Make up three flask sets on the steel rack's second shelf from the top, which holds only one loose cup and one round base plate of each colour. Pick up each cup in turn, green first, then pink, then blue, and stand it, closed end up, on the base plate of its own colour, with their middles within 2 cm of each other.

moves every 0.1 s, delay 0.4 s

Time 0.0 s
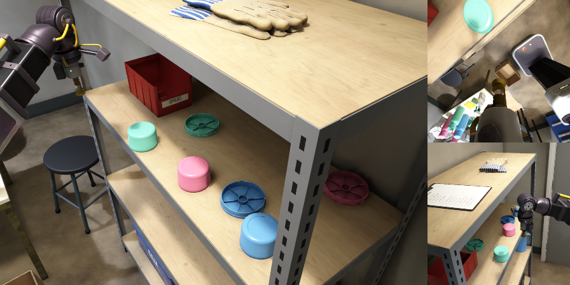C538 R406618454507600500520499402040e394579433

hold
R502500501502501499500
R505501502505503499500
R509503504509506498500
R513505506512508497500
R517508508514510496500
R521509509516511496500
R523511509517511496500
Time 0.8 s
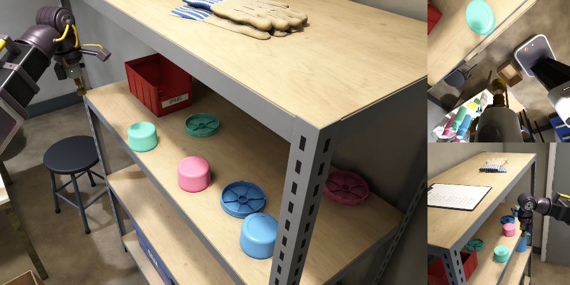C538 R407618455508600504518502402040e395580432

R522512509518511497500
R522513509518511497500
R522513510518511497500
R521514510517511497500
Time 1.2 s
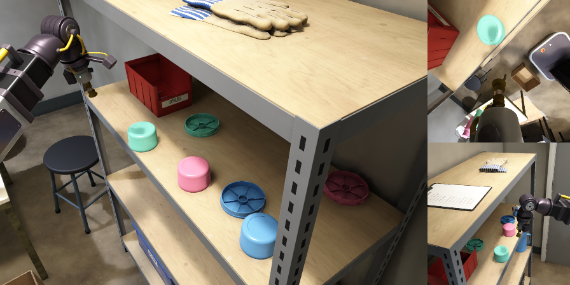C538 R413621458514597521506520402040e397583427

R521515510518511498500
R520516509518510498500
R520516508517510498500
R517516507515509499500
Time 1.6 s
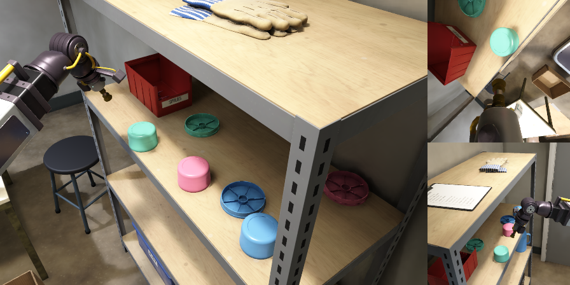C538 R422626462522589540493542409040e401590422

R514515506513507499500
R513517505507505501500
R513520506498503503500
R512522506489501506500
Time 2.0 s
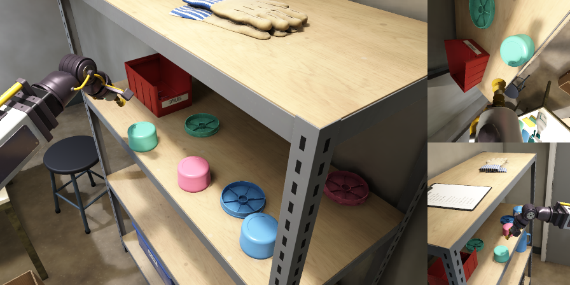C538 R429632465530578555483561423040e403600418

R510522505483500508500
R507520503481500510500
R506518503480500511500
R504516502480500511500
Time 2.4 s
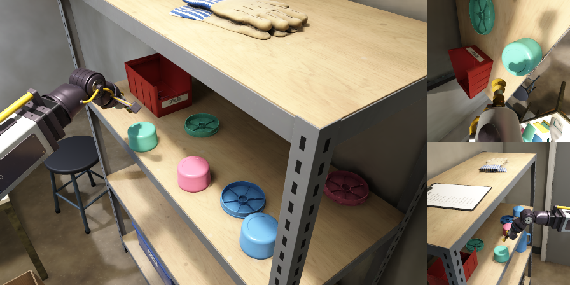C538 R434639467532575557477565427040e406607417

R503514501481500511500
R502512500482500510500
R502510501484500509500
R501506501489500506500
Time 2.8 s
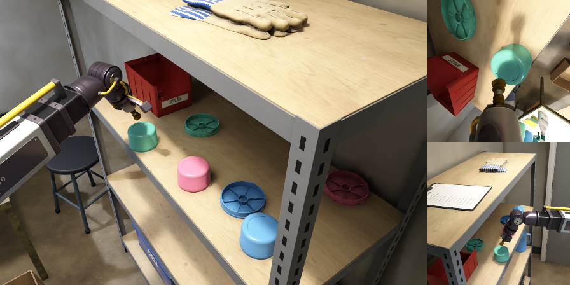C538 R437647469521590537470542414040e413607428

R501503500494500503500
hold
hold
hold
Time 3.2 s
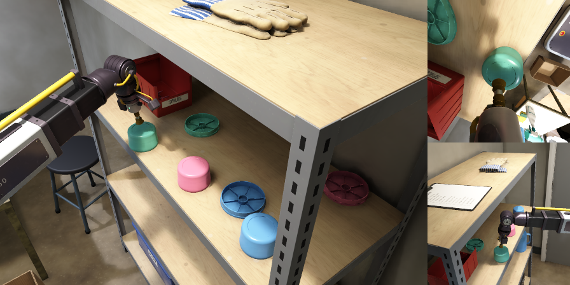C538 R438651469509598516466518408040e420607439

R500504500497500502500
R500508500494500504460
R500511500491500506500
R500511500491500505500
R500510500494500504500
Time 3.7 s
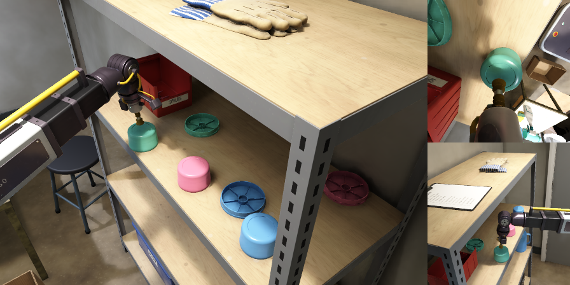C538 R438652469508599513466515407040e422607442

R500509500497500502500
R500506499
R500503499499500500500
R500503500
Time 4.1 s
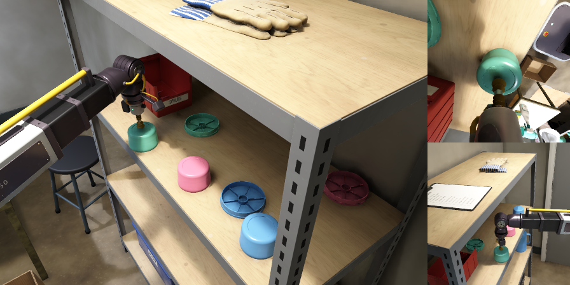C538 R438655469502600503466504406000e425610446

hold
hold
R501495500500502500500
R503486501500504500500
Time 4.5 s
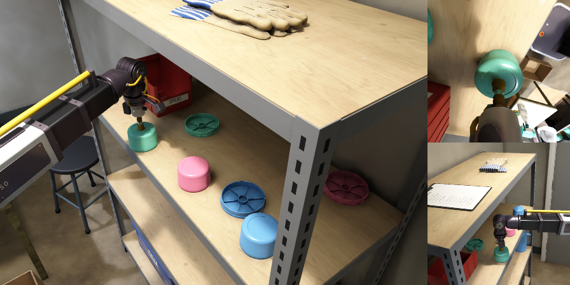C538 R438657469500600500466500406000e426611447

R511474505500507500500
R521469510500509500500
R535472517500510500500
R546478522500510500500
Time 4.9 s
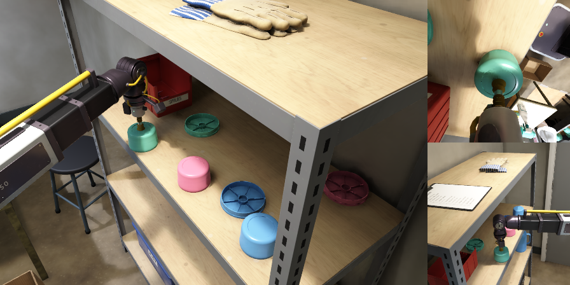C538 R438657469500600500465500406000e426611448

R554487526500510500500
R557494527500511500500
R557500526500511500500
R554503525500511500500
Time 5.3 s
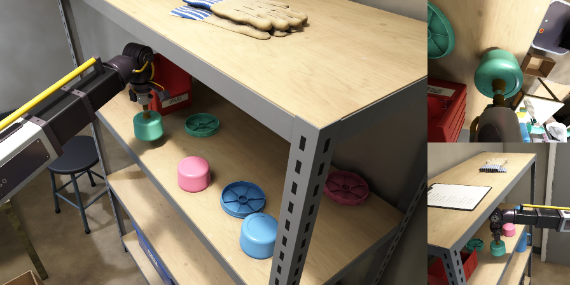C538 R445647472500600500455500411000e432602451

R547507522500510499500
R538509518500510499500
R527510512500509500500
R518510508500507500500
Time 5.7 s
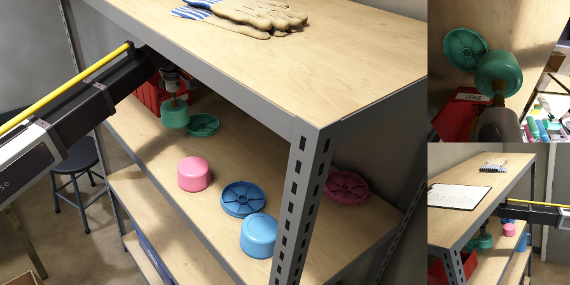C538 R466643482500600500443499418000e452599462

R509507504
hold
hold
hold
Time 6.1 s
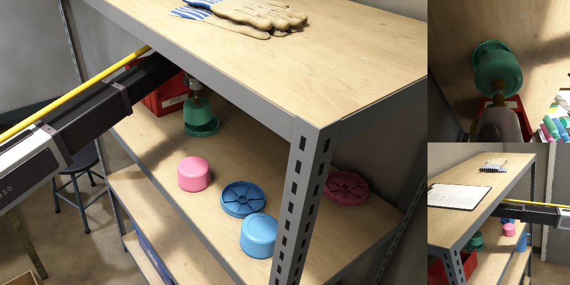C538 R482646489500600500433500426000e466601470

hold
R500505501
R500511501
R500514501500501500500
R500513500
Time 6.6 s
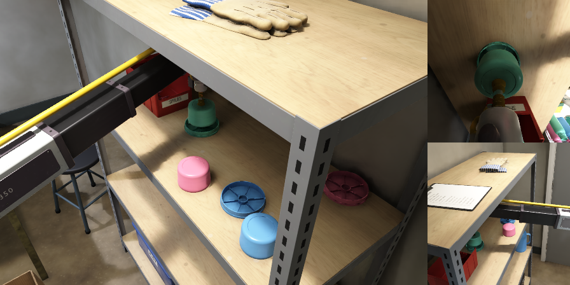C538 R484648490500600500431500428000e469603471

R500510499
R500509500
R500506500
R500503500500500500530
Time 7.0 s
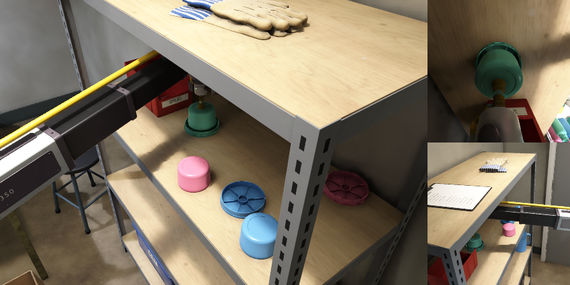C538 R484652490500600500430500428000e469606471

R500501500
hold
hold
hold
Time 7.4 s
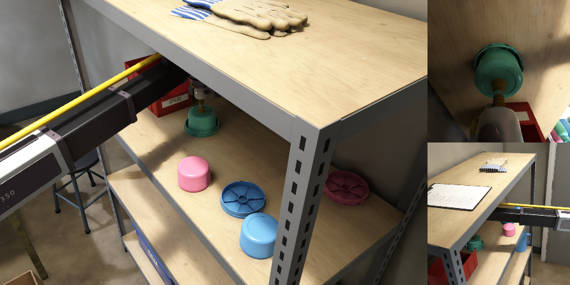C538 R484655490500600500430500429000e468609471

R500501500
hold
hold
hold
hold
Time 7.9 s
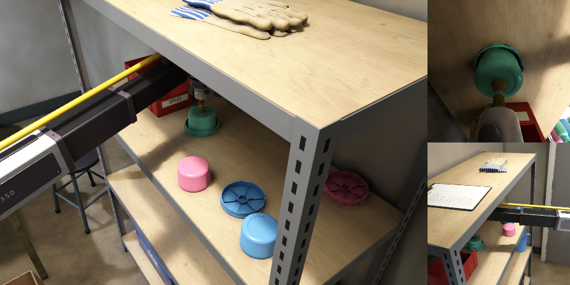C538 R484655490500600500430500429040e468609471

R500494499503500498500
R500488496506501495500
R499481488510502492500
R499479478513503490500
R498481467514503489500
R497485457515504488500
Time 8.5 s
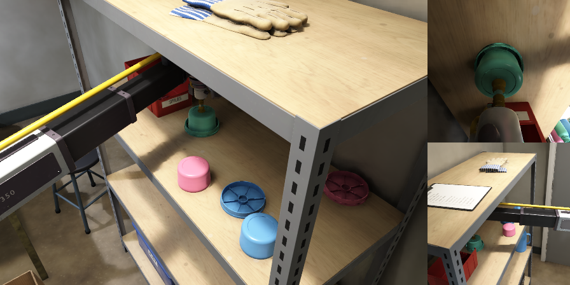C538 R484654490501600502430502429040e468609471

R497490452515504487500
R497493451515504486500
R497496450514504486500
R497498451513503486500
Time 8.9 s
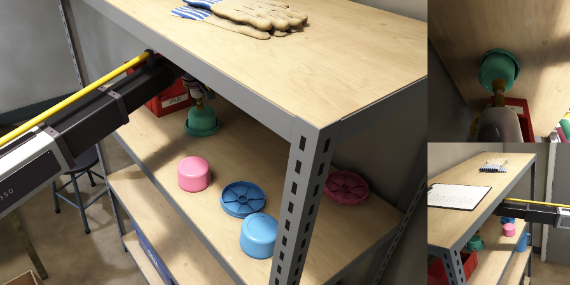C538 R483647481514597517429522433040e462603457

R497499451513503486500
R497500453512504486500
R497501457510504487500
R498502462507503490500
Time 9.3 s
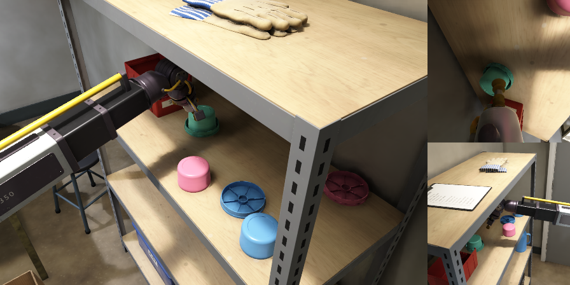C538 R482645462532588534432547444040e451605431

R499503467501502496500
R499504470494501503500
R499505474489501510500
R498506477486501514500
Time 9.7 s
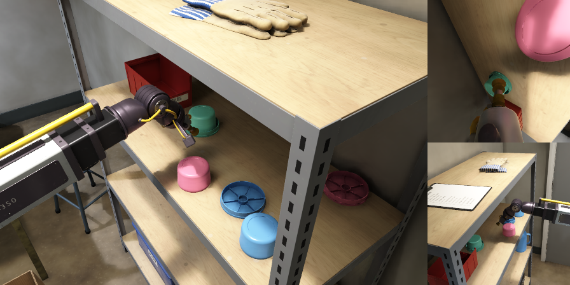C538 R481645445549575544440566455040e440611409

R499507481485501516500
R499507483484500517500
R499507487485500517500
R499508489486500517500
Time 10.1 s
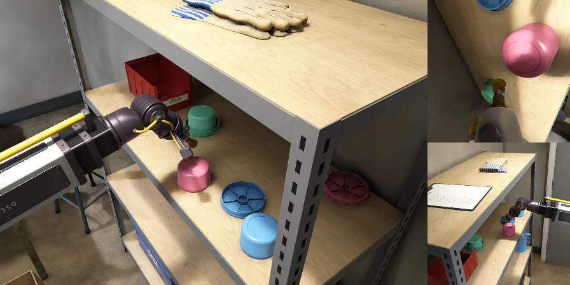C538 R480646434545581538436559451040e439611400

R500508491487500516500
R500507493489500514500
R500504496
R499502498497500503500
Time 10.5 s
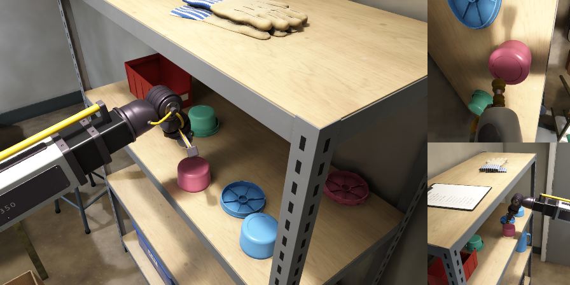C538 R480649428526594520425533442040e447607402

hold
hold
hold
R501504501498500503500
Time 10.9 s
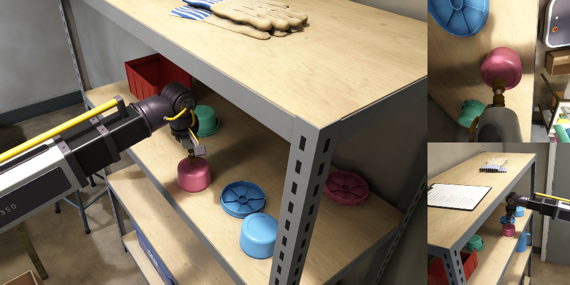C538 R480651426512599509422515439040e455607406

R501508501496500506460
R501511502494500508500
R501511501494500507500
R500511500496500505500
R500510500498500503500
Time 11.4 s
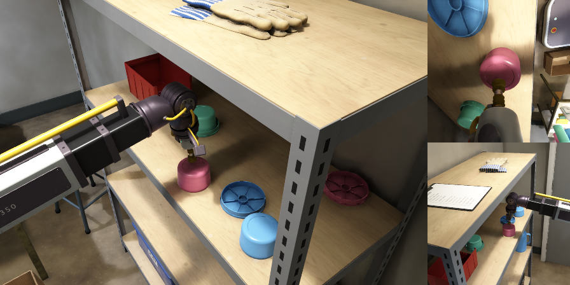C538 R480652425511599508422513439040e455607407

R500506500499500502500
hold
hold
hold
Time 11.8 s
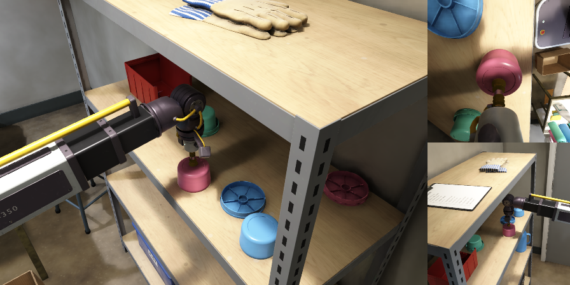C538 R480656426502600501421502438040e460610411

R500501500
hold
hold
R502494500500501500500
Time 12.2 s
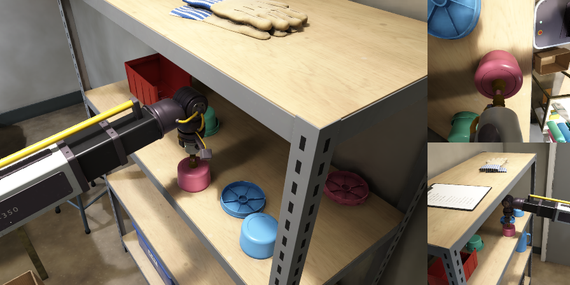C538 R480657426500600500421500438000e461611411

R505486500500502500500
R514478499500503500500
R525475497500503500500
R539478496500503500500
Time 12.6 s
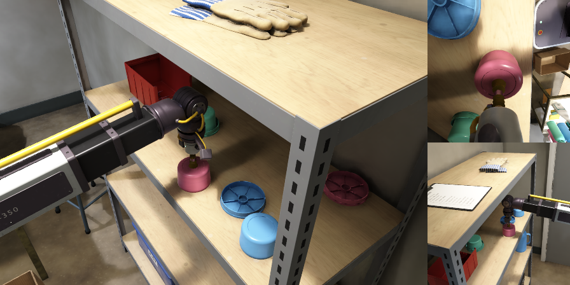C538 R480657426500600500421500438000e461611411

R549481495500504500500
R554486495500504500500
R556490495500504500500
R557493495500504499500
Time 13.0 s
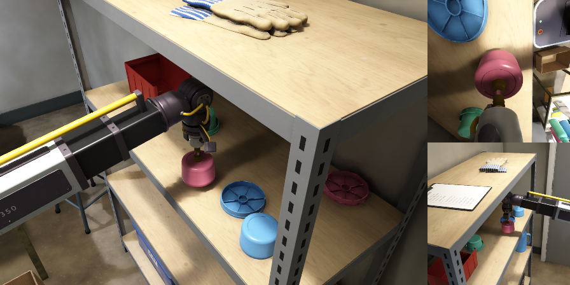C538 R485650426500600500419500441000e465606411

R557495495500504499500
R557497494500504500500
R557498495500503500500
R557499494500504500500
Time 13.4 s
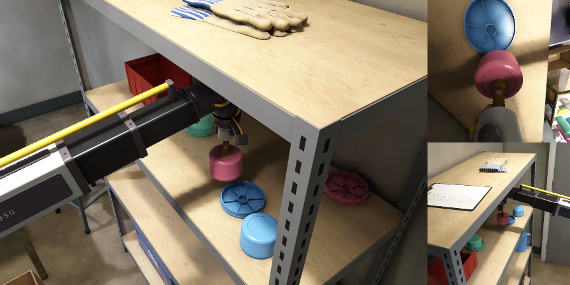C538 R504644424499600500416500445000e484600411

R556500495500504499500
R557501494500504500500
R557502495500504500500
R558502495500504500500
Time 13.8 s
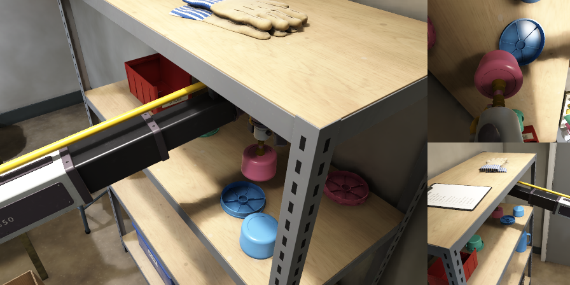C538 R526643421499600500414500449000e505599410

R557503495500504499500
R556504495500504499500
R554506494500504500500
R548507495500503500500
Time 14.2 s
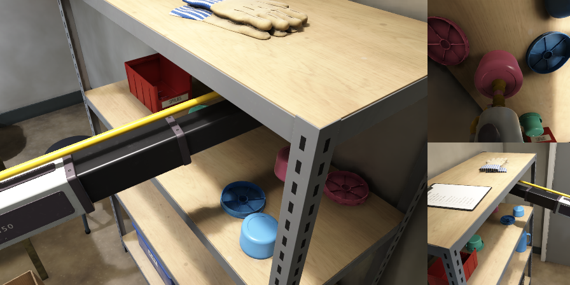C538 R548643419499600500411500454000e526599409

R539507496500503500500
R528507497500503499500
R519507499500503500500
R510505500
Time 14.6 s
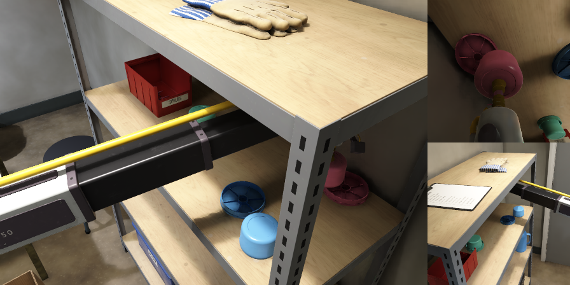C538 R569645417500600500409500459000e546600408

R504502500
hold
hold
hold
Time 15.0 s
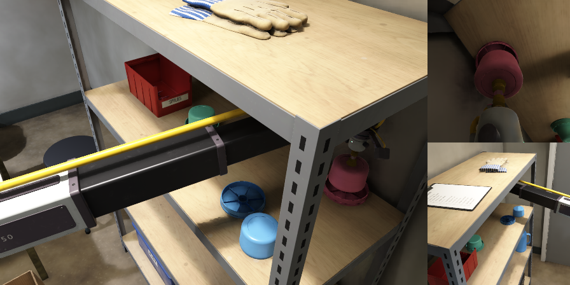C538 R581648416500600500407500462000e558602407

R499505501
R498511502
R498514502
R499514501
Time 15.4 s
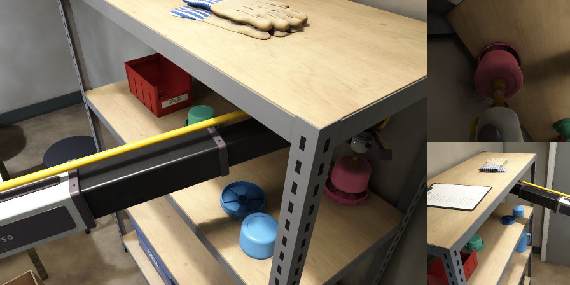C538 R582648416500600500407500463000e559603407

R500511500
R500509500
R500505500
R500503500500500500530
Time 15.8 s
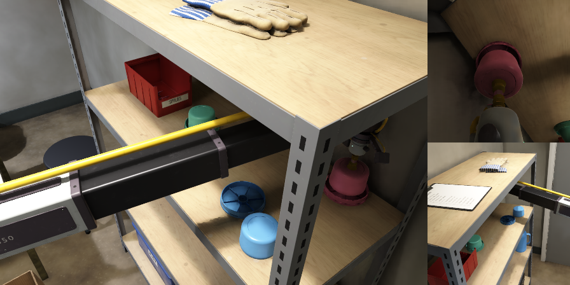C538 R582652417500600500407500463000e559605408

hold
hold
hold
hold
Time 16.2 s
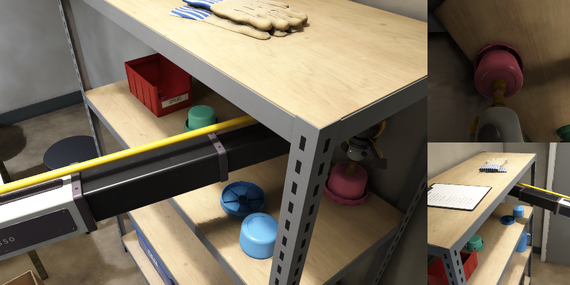C538 R582655417500600500407500463000e559609408

hold
R499495499501498497500
R497489498501495494500
R492483494502492491500
R485481490503489489500
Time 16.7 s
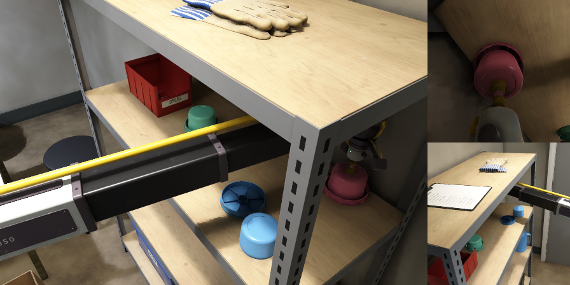C538 R582655417500600500407500463040e559609408

R477482484504488486500
R470485479503487485500
R466489477502487485500
R465492476502487484500
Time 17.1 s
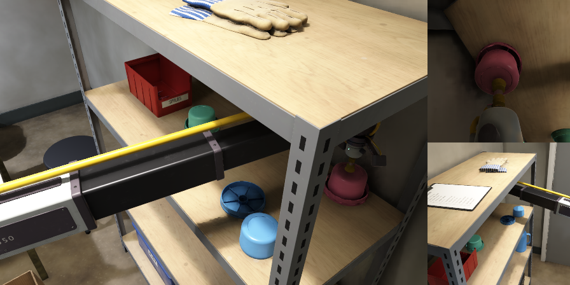C538 R580651415508600502410508456040e554606406

R465495476501487484500
R464497475500488484500
R464498476499488484500
R464499476499488483500
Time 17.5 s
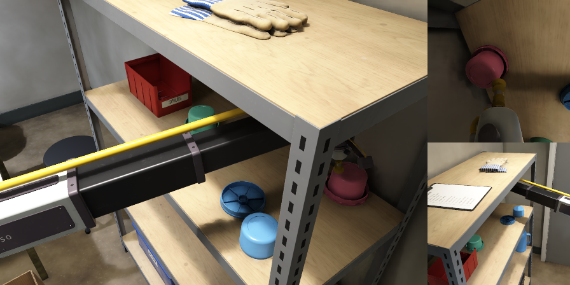C538 R569646408525596509422526443040e536602397

R464499476498489483500
R464500476497489483500
R464501475496490483500
R465501476496491484500
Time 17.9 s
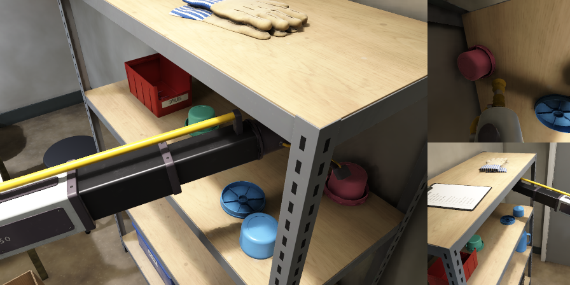C538 R555645399543589515440541431040e514604385

R469502479496492486500
R473502482496494489500
R476503483496496498500
R476504483496499506500
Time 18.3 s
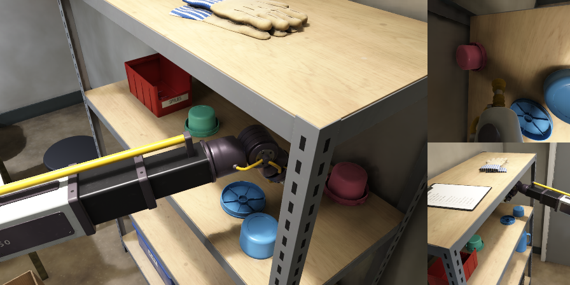C538 R542645389560578519460549422040e492609374

R478505485495500514500
R480506487494500519500
R484506489493500522500
R487506491493500522500
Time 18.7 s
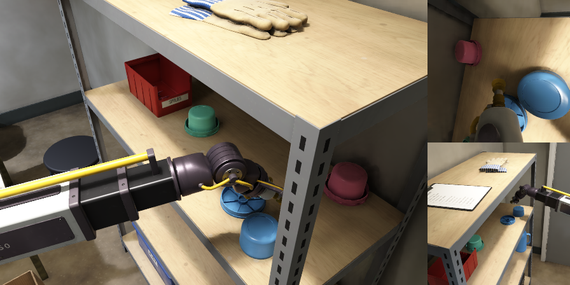C538 R531645382566573519471548417040e476613367

R489507493493500521500
R490507494494500521500
R492507495495500520500
R495507496496500517500
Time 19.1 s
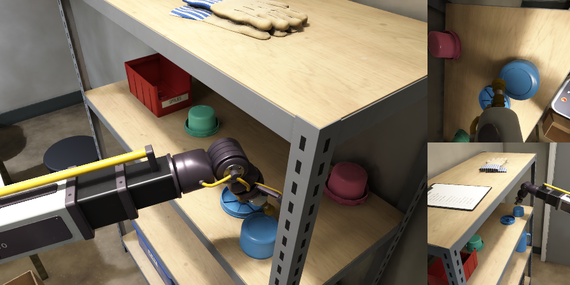C538 R524648377546588513461533414040e477609365

R497505498497500510500
hold
hold
hold
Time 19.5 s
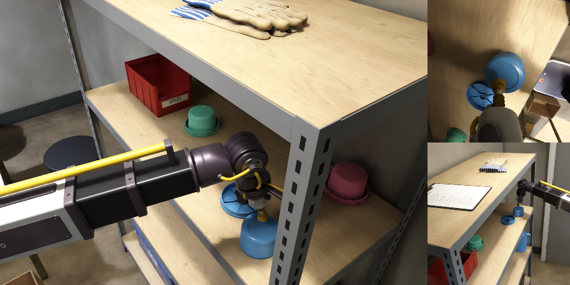C538 R520650375522597506455516412040e485607366

hold
R500504499499500504500
R500508499498500508460
R501511500497500511500
R500512500497500511500
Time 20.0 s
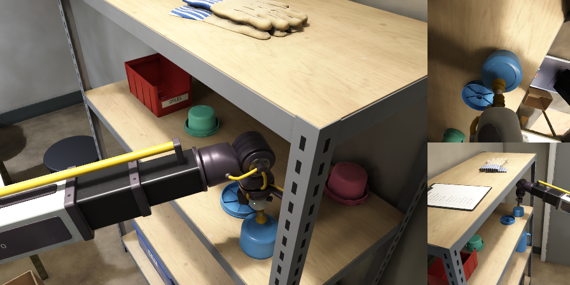C538 R520651375516599504454511412040e488607367

R500511500498500508500
R500509500
R500506500
hold
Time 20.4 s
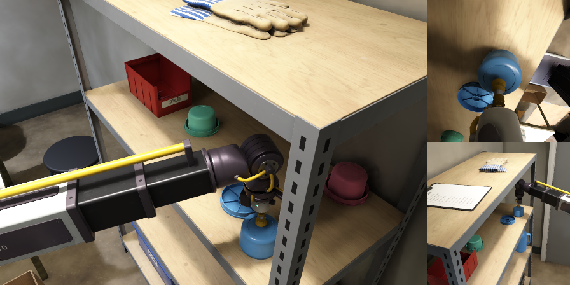C538 R520654375506600502453504412000e492609367

hold
R500495500
R499486502
R498475508
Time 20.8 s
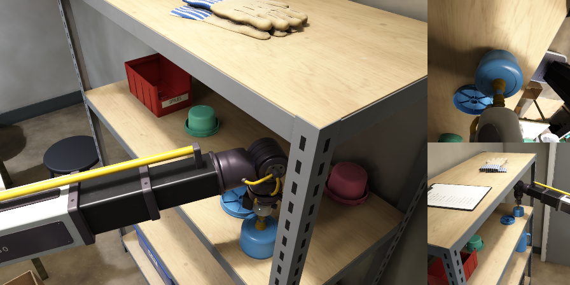C538 R520657375501600500453501412000e496611368

R496468516
R494470530
R491476542500500501500
R489488550
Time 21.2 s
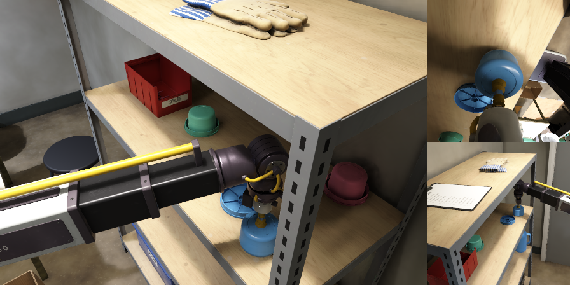C538 R520654375500600500453501412000e496609368

R489497552
R489505546
R491509538
R494511525
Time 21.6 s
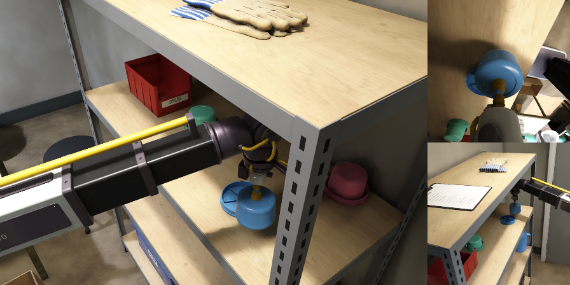C538 R517644387500600500453500412000e494600377

R497512516
hold
hold
R500500500
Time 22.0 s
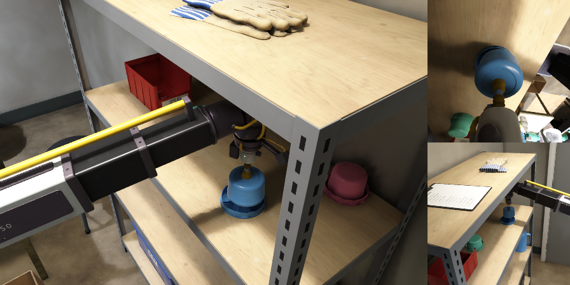C538 R513645404500600500453500412000e491601392

hold
hold
R499505500
R499510500
R499514500
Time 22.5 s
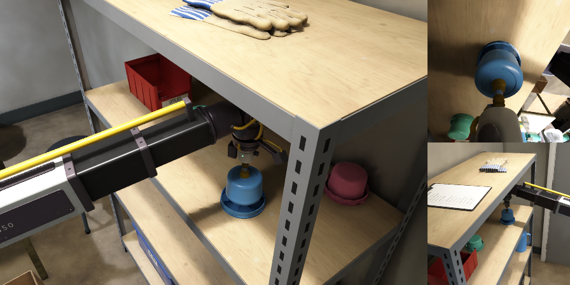C538 R513648407500600500453500412000e491603396

R500514500
R500512500
R500509500
R500505500
R500502500500500500530
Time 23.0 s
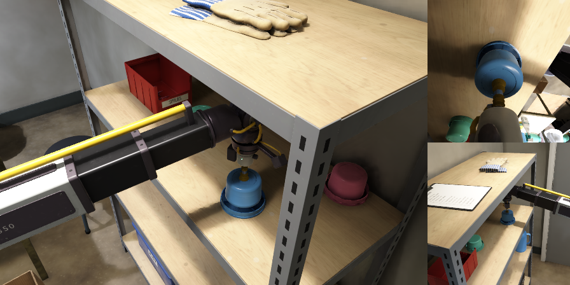C538 R512651407500600500453500412000e490606396

R500501500
hold
R500501500
hold
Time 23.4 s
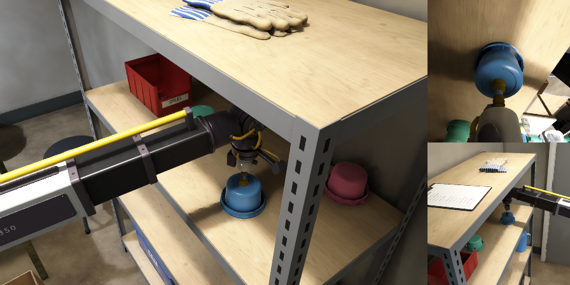C538 R512655407500600500453500412000e490609396

hold
hold
hold
R500496500501500496500
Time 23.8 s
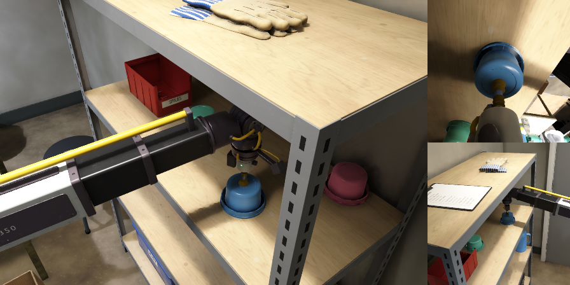C538 R512655407500600500453500412040e490609396

R500492500503500493500
R499485500505500488500
R498480499507500486500
R497476498508500484500
R496473498509500483500
R493471497509500482500
R491472496509500482500
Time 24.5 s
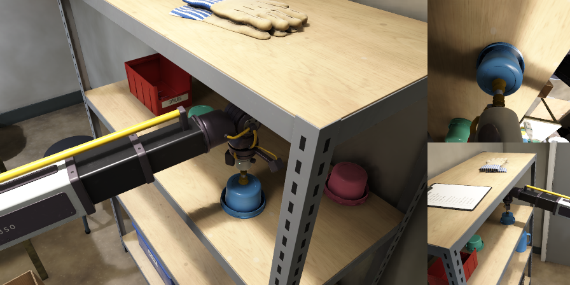C538 R512652407508600503453507412040e486607394

R487474494509500482500
R485478492509500482500
R483484491509500482500
R484490492508500483500
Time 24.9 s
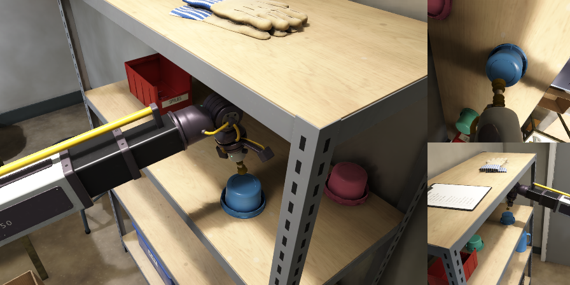C538 R511643406529595514457526414040e475601389

R487496494507500485500
R491498496506500488500
R494500497504500493500
hold
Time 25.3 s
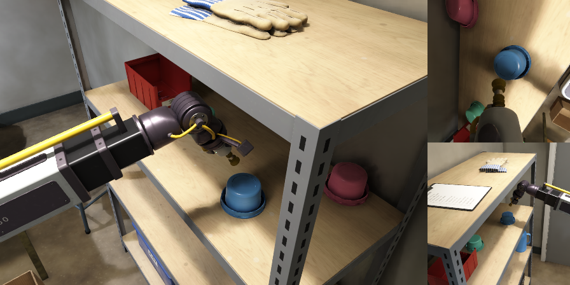C538 R505634403550583525465545418040e459599381

R500500500500500499500
hold
hold
hold
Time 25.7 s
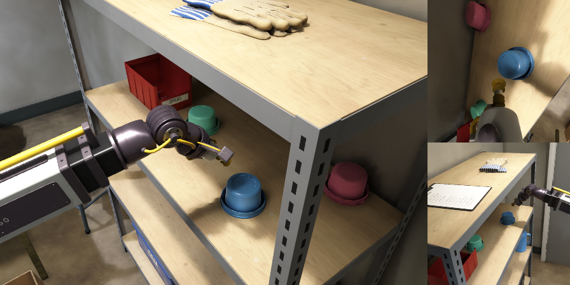C538 R501633401563572531473557422040e449603376

hold
hold
hold
hold
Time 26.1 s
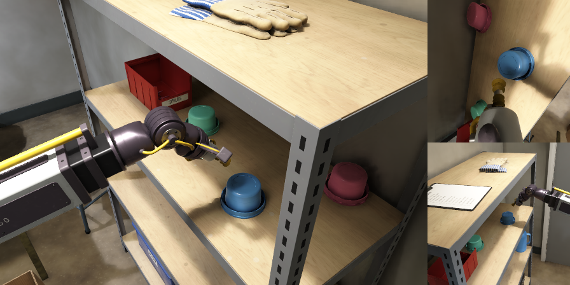C538 R501633401563571531474557422040e449603376

hold
hold
hold
hold
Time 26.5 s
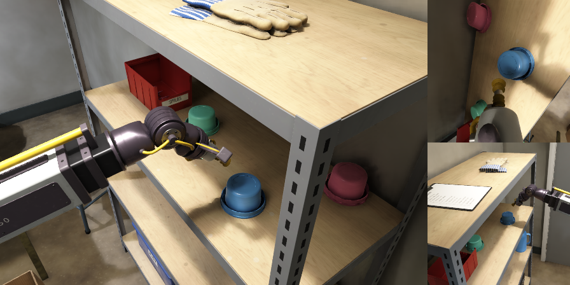C538 R501633401563571531474557422040e449603376

hold
hold
hold
hold
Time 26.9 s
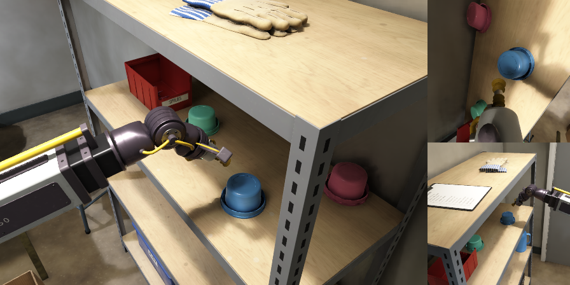C538 R501633401563571531474557422040e449603376

done
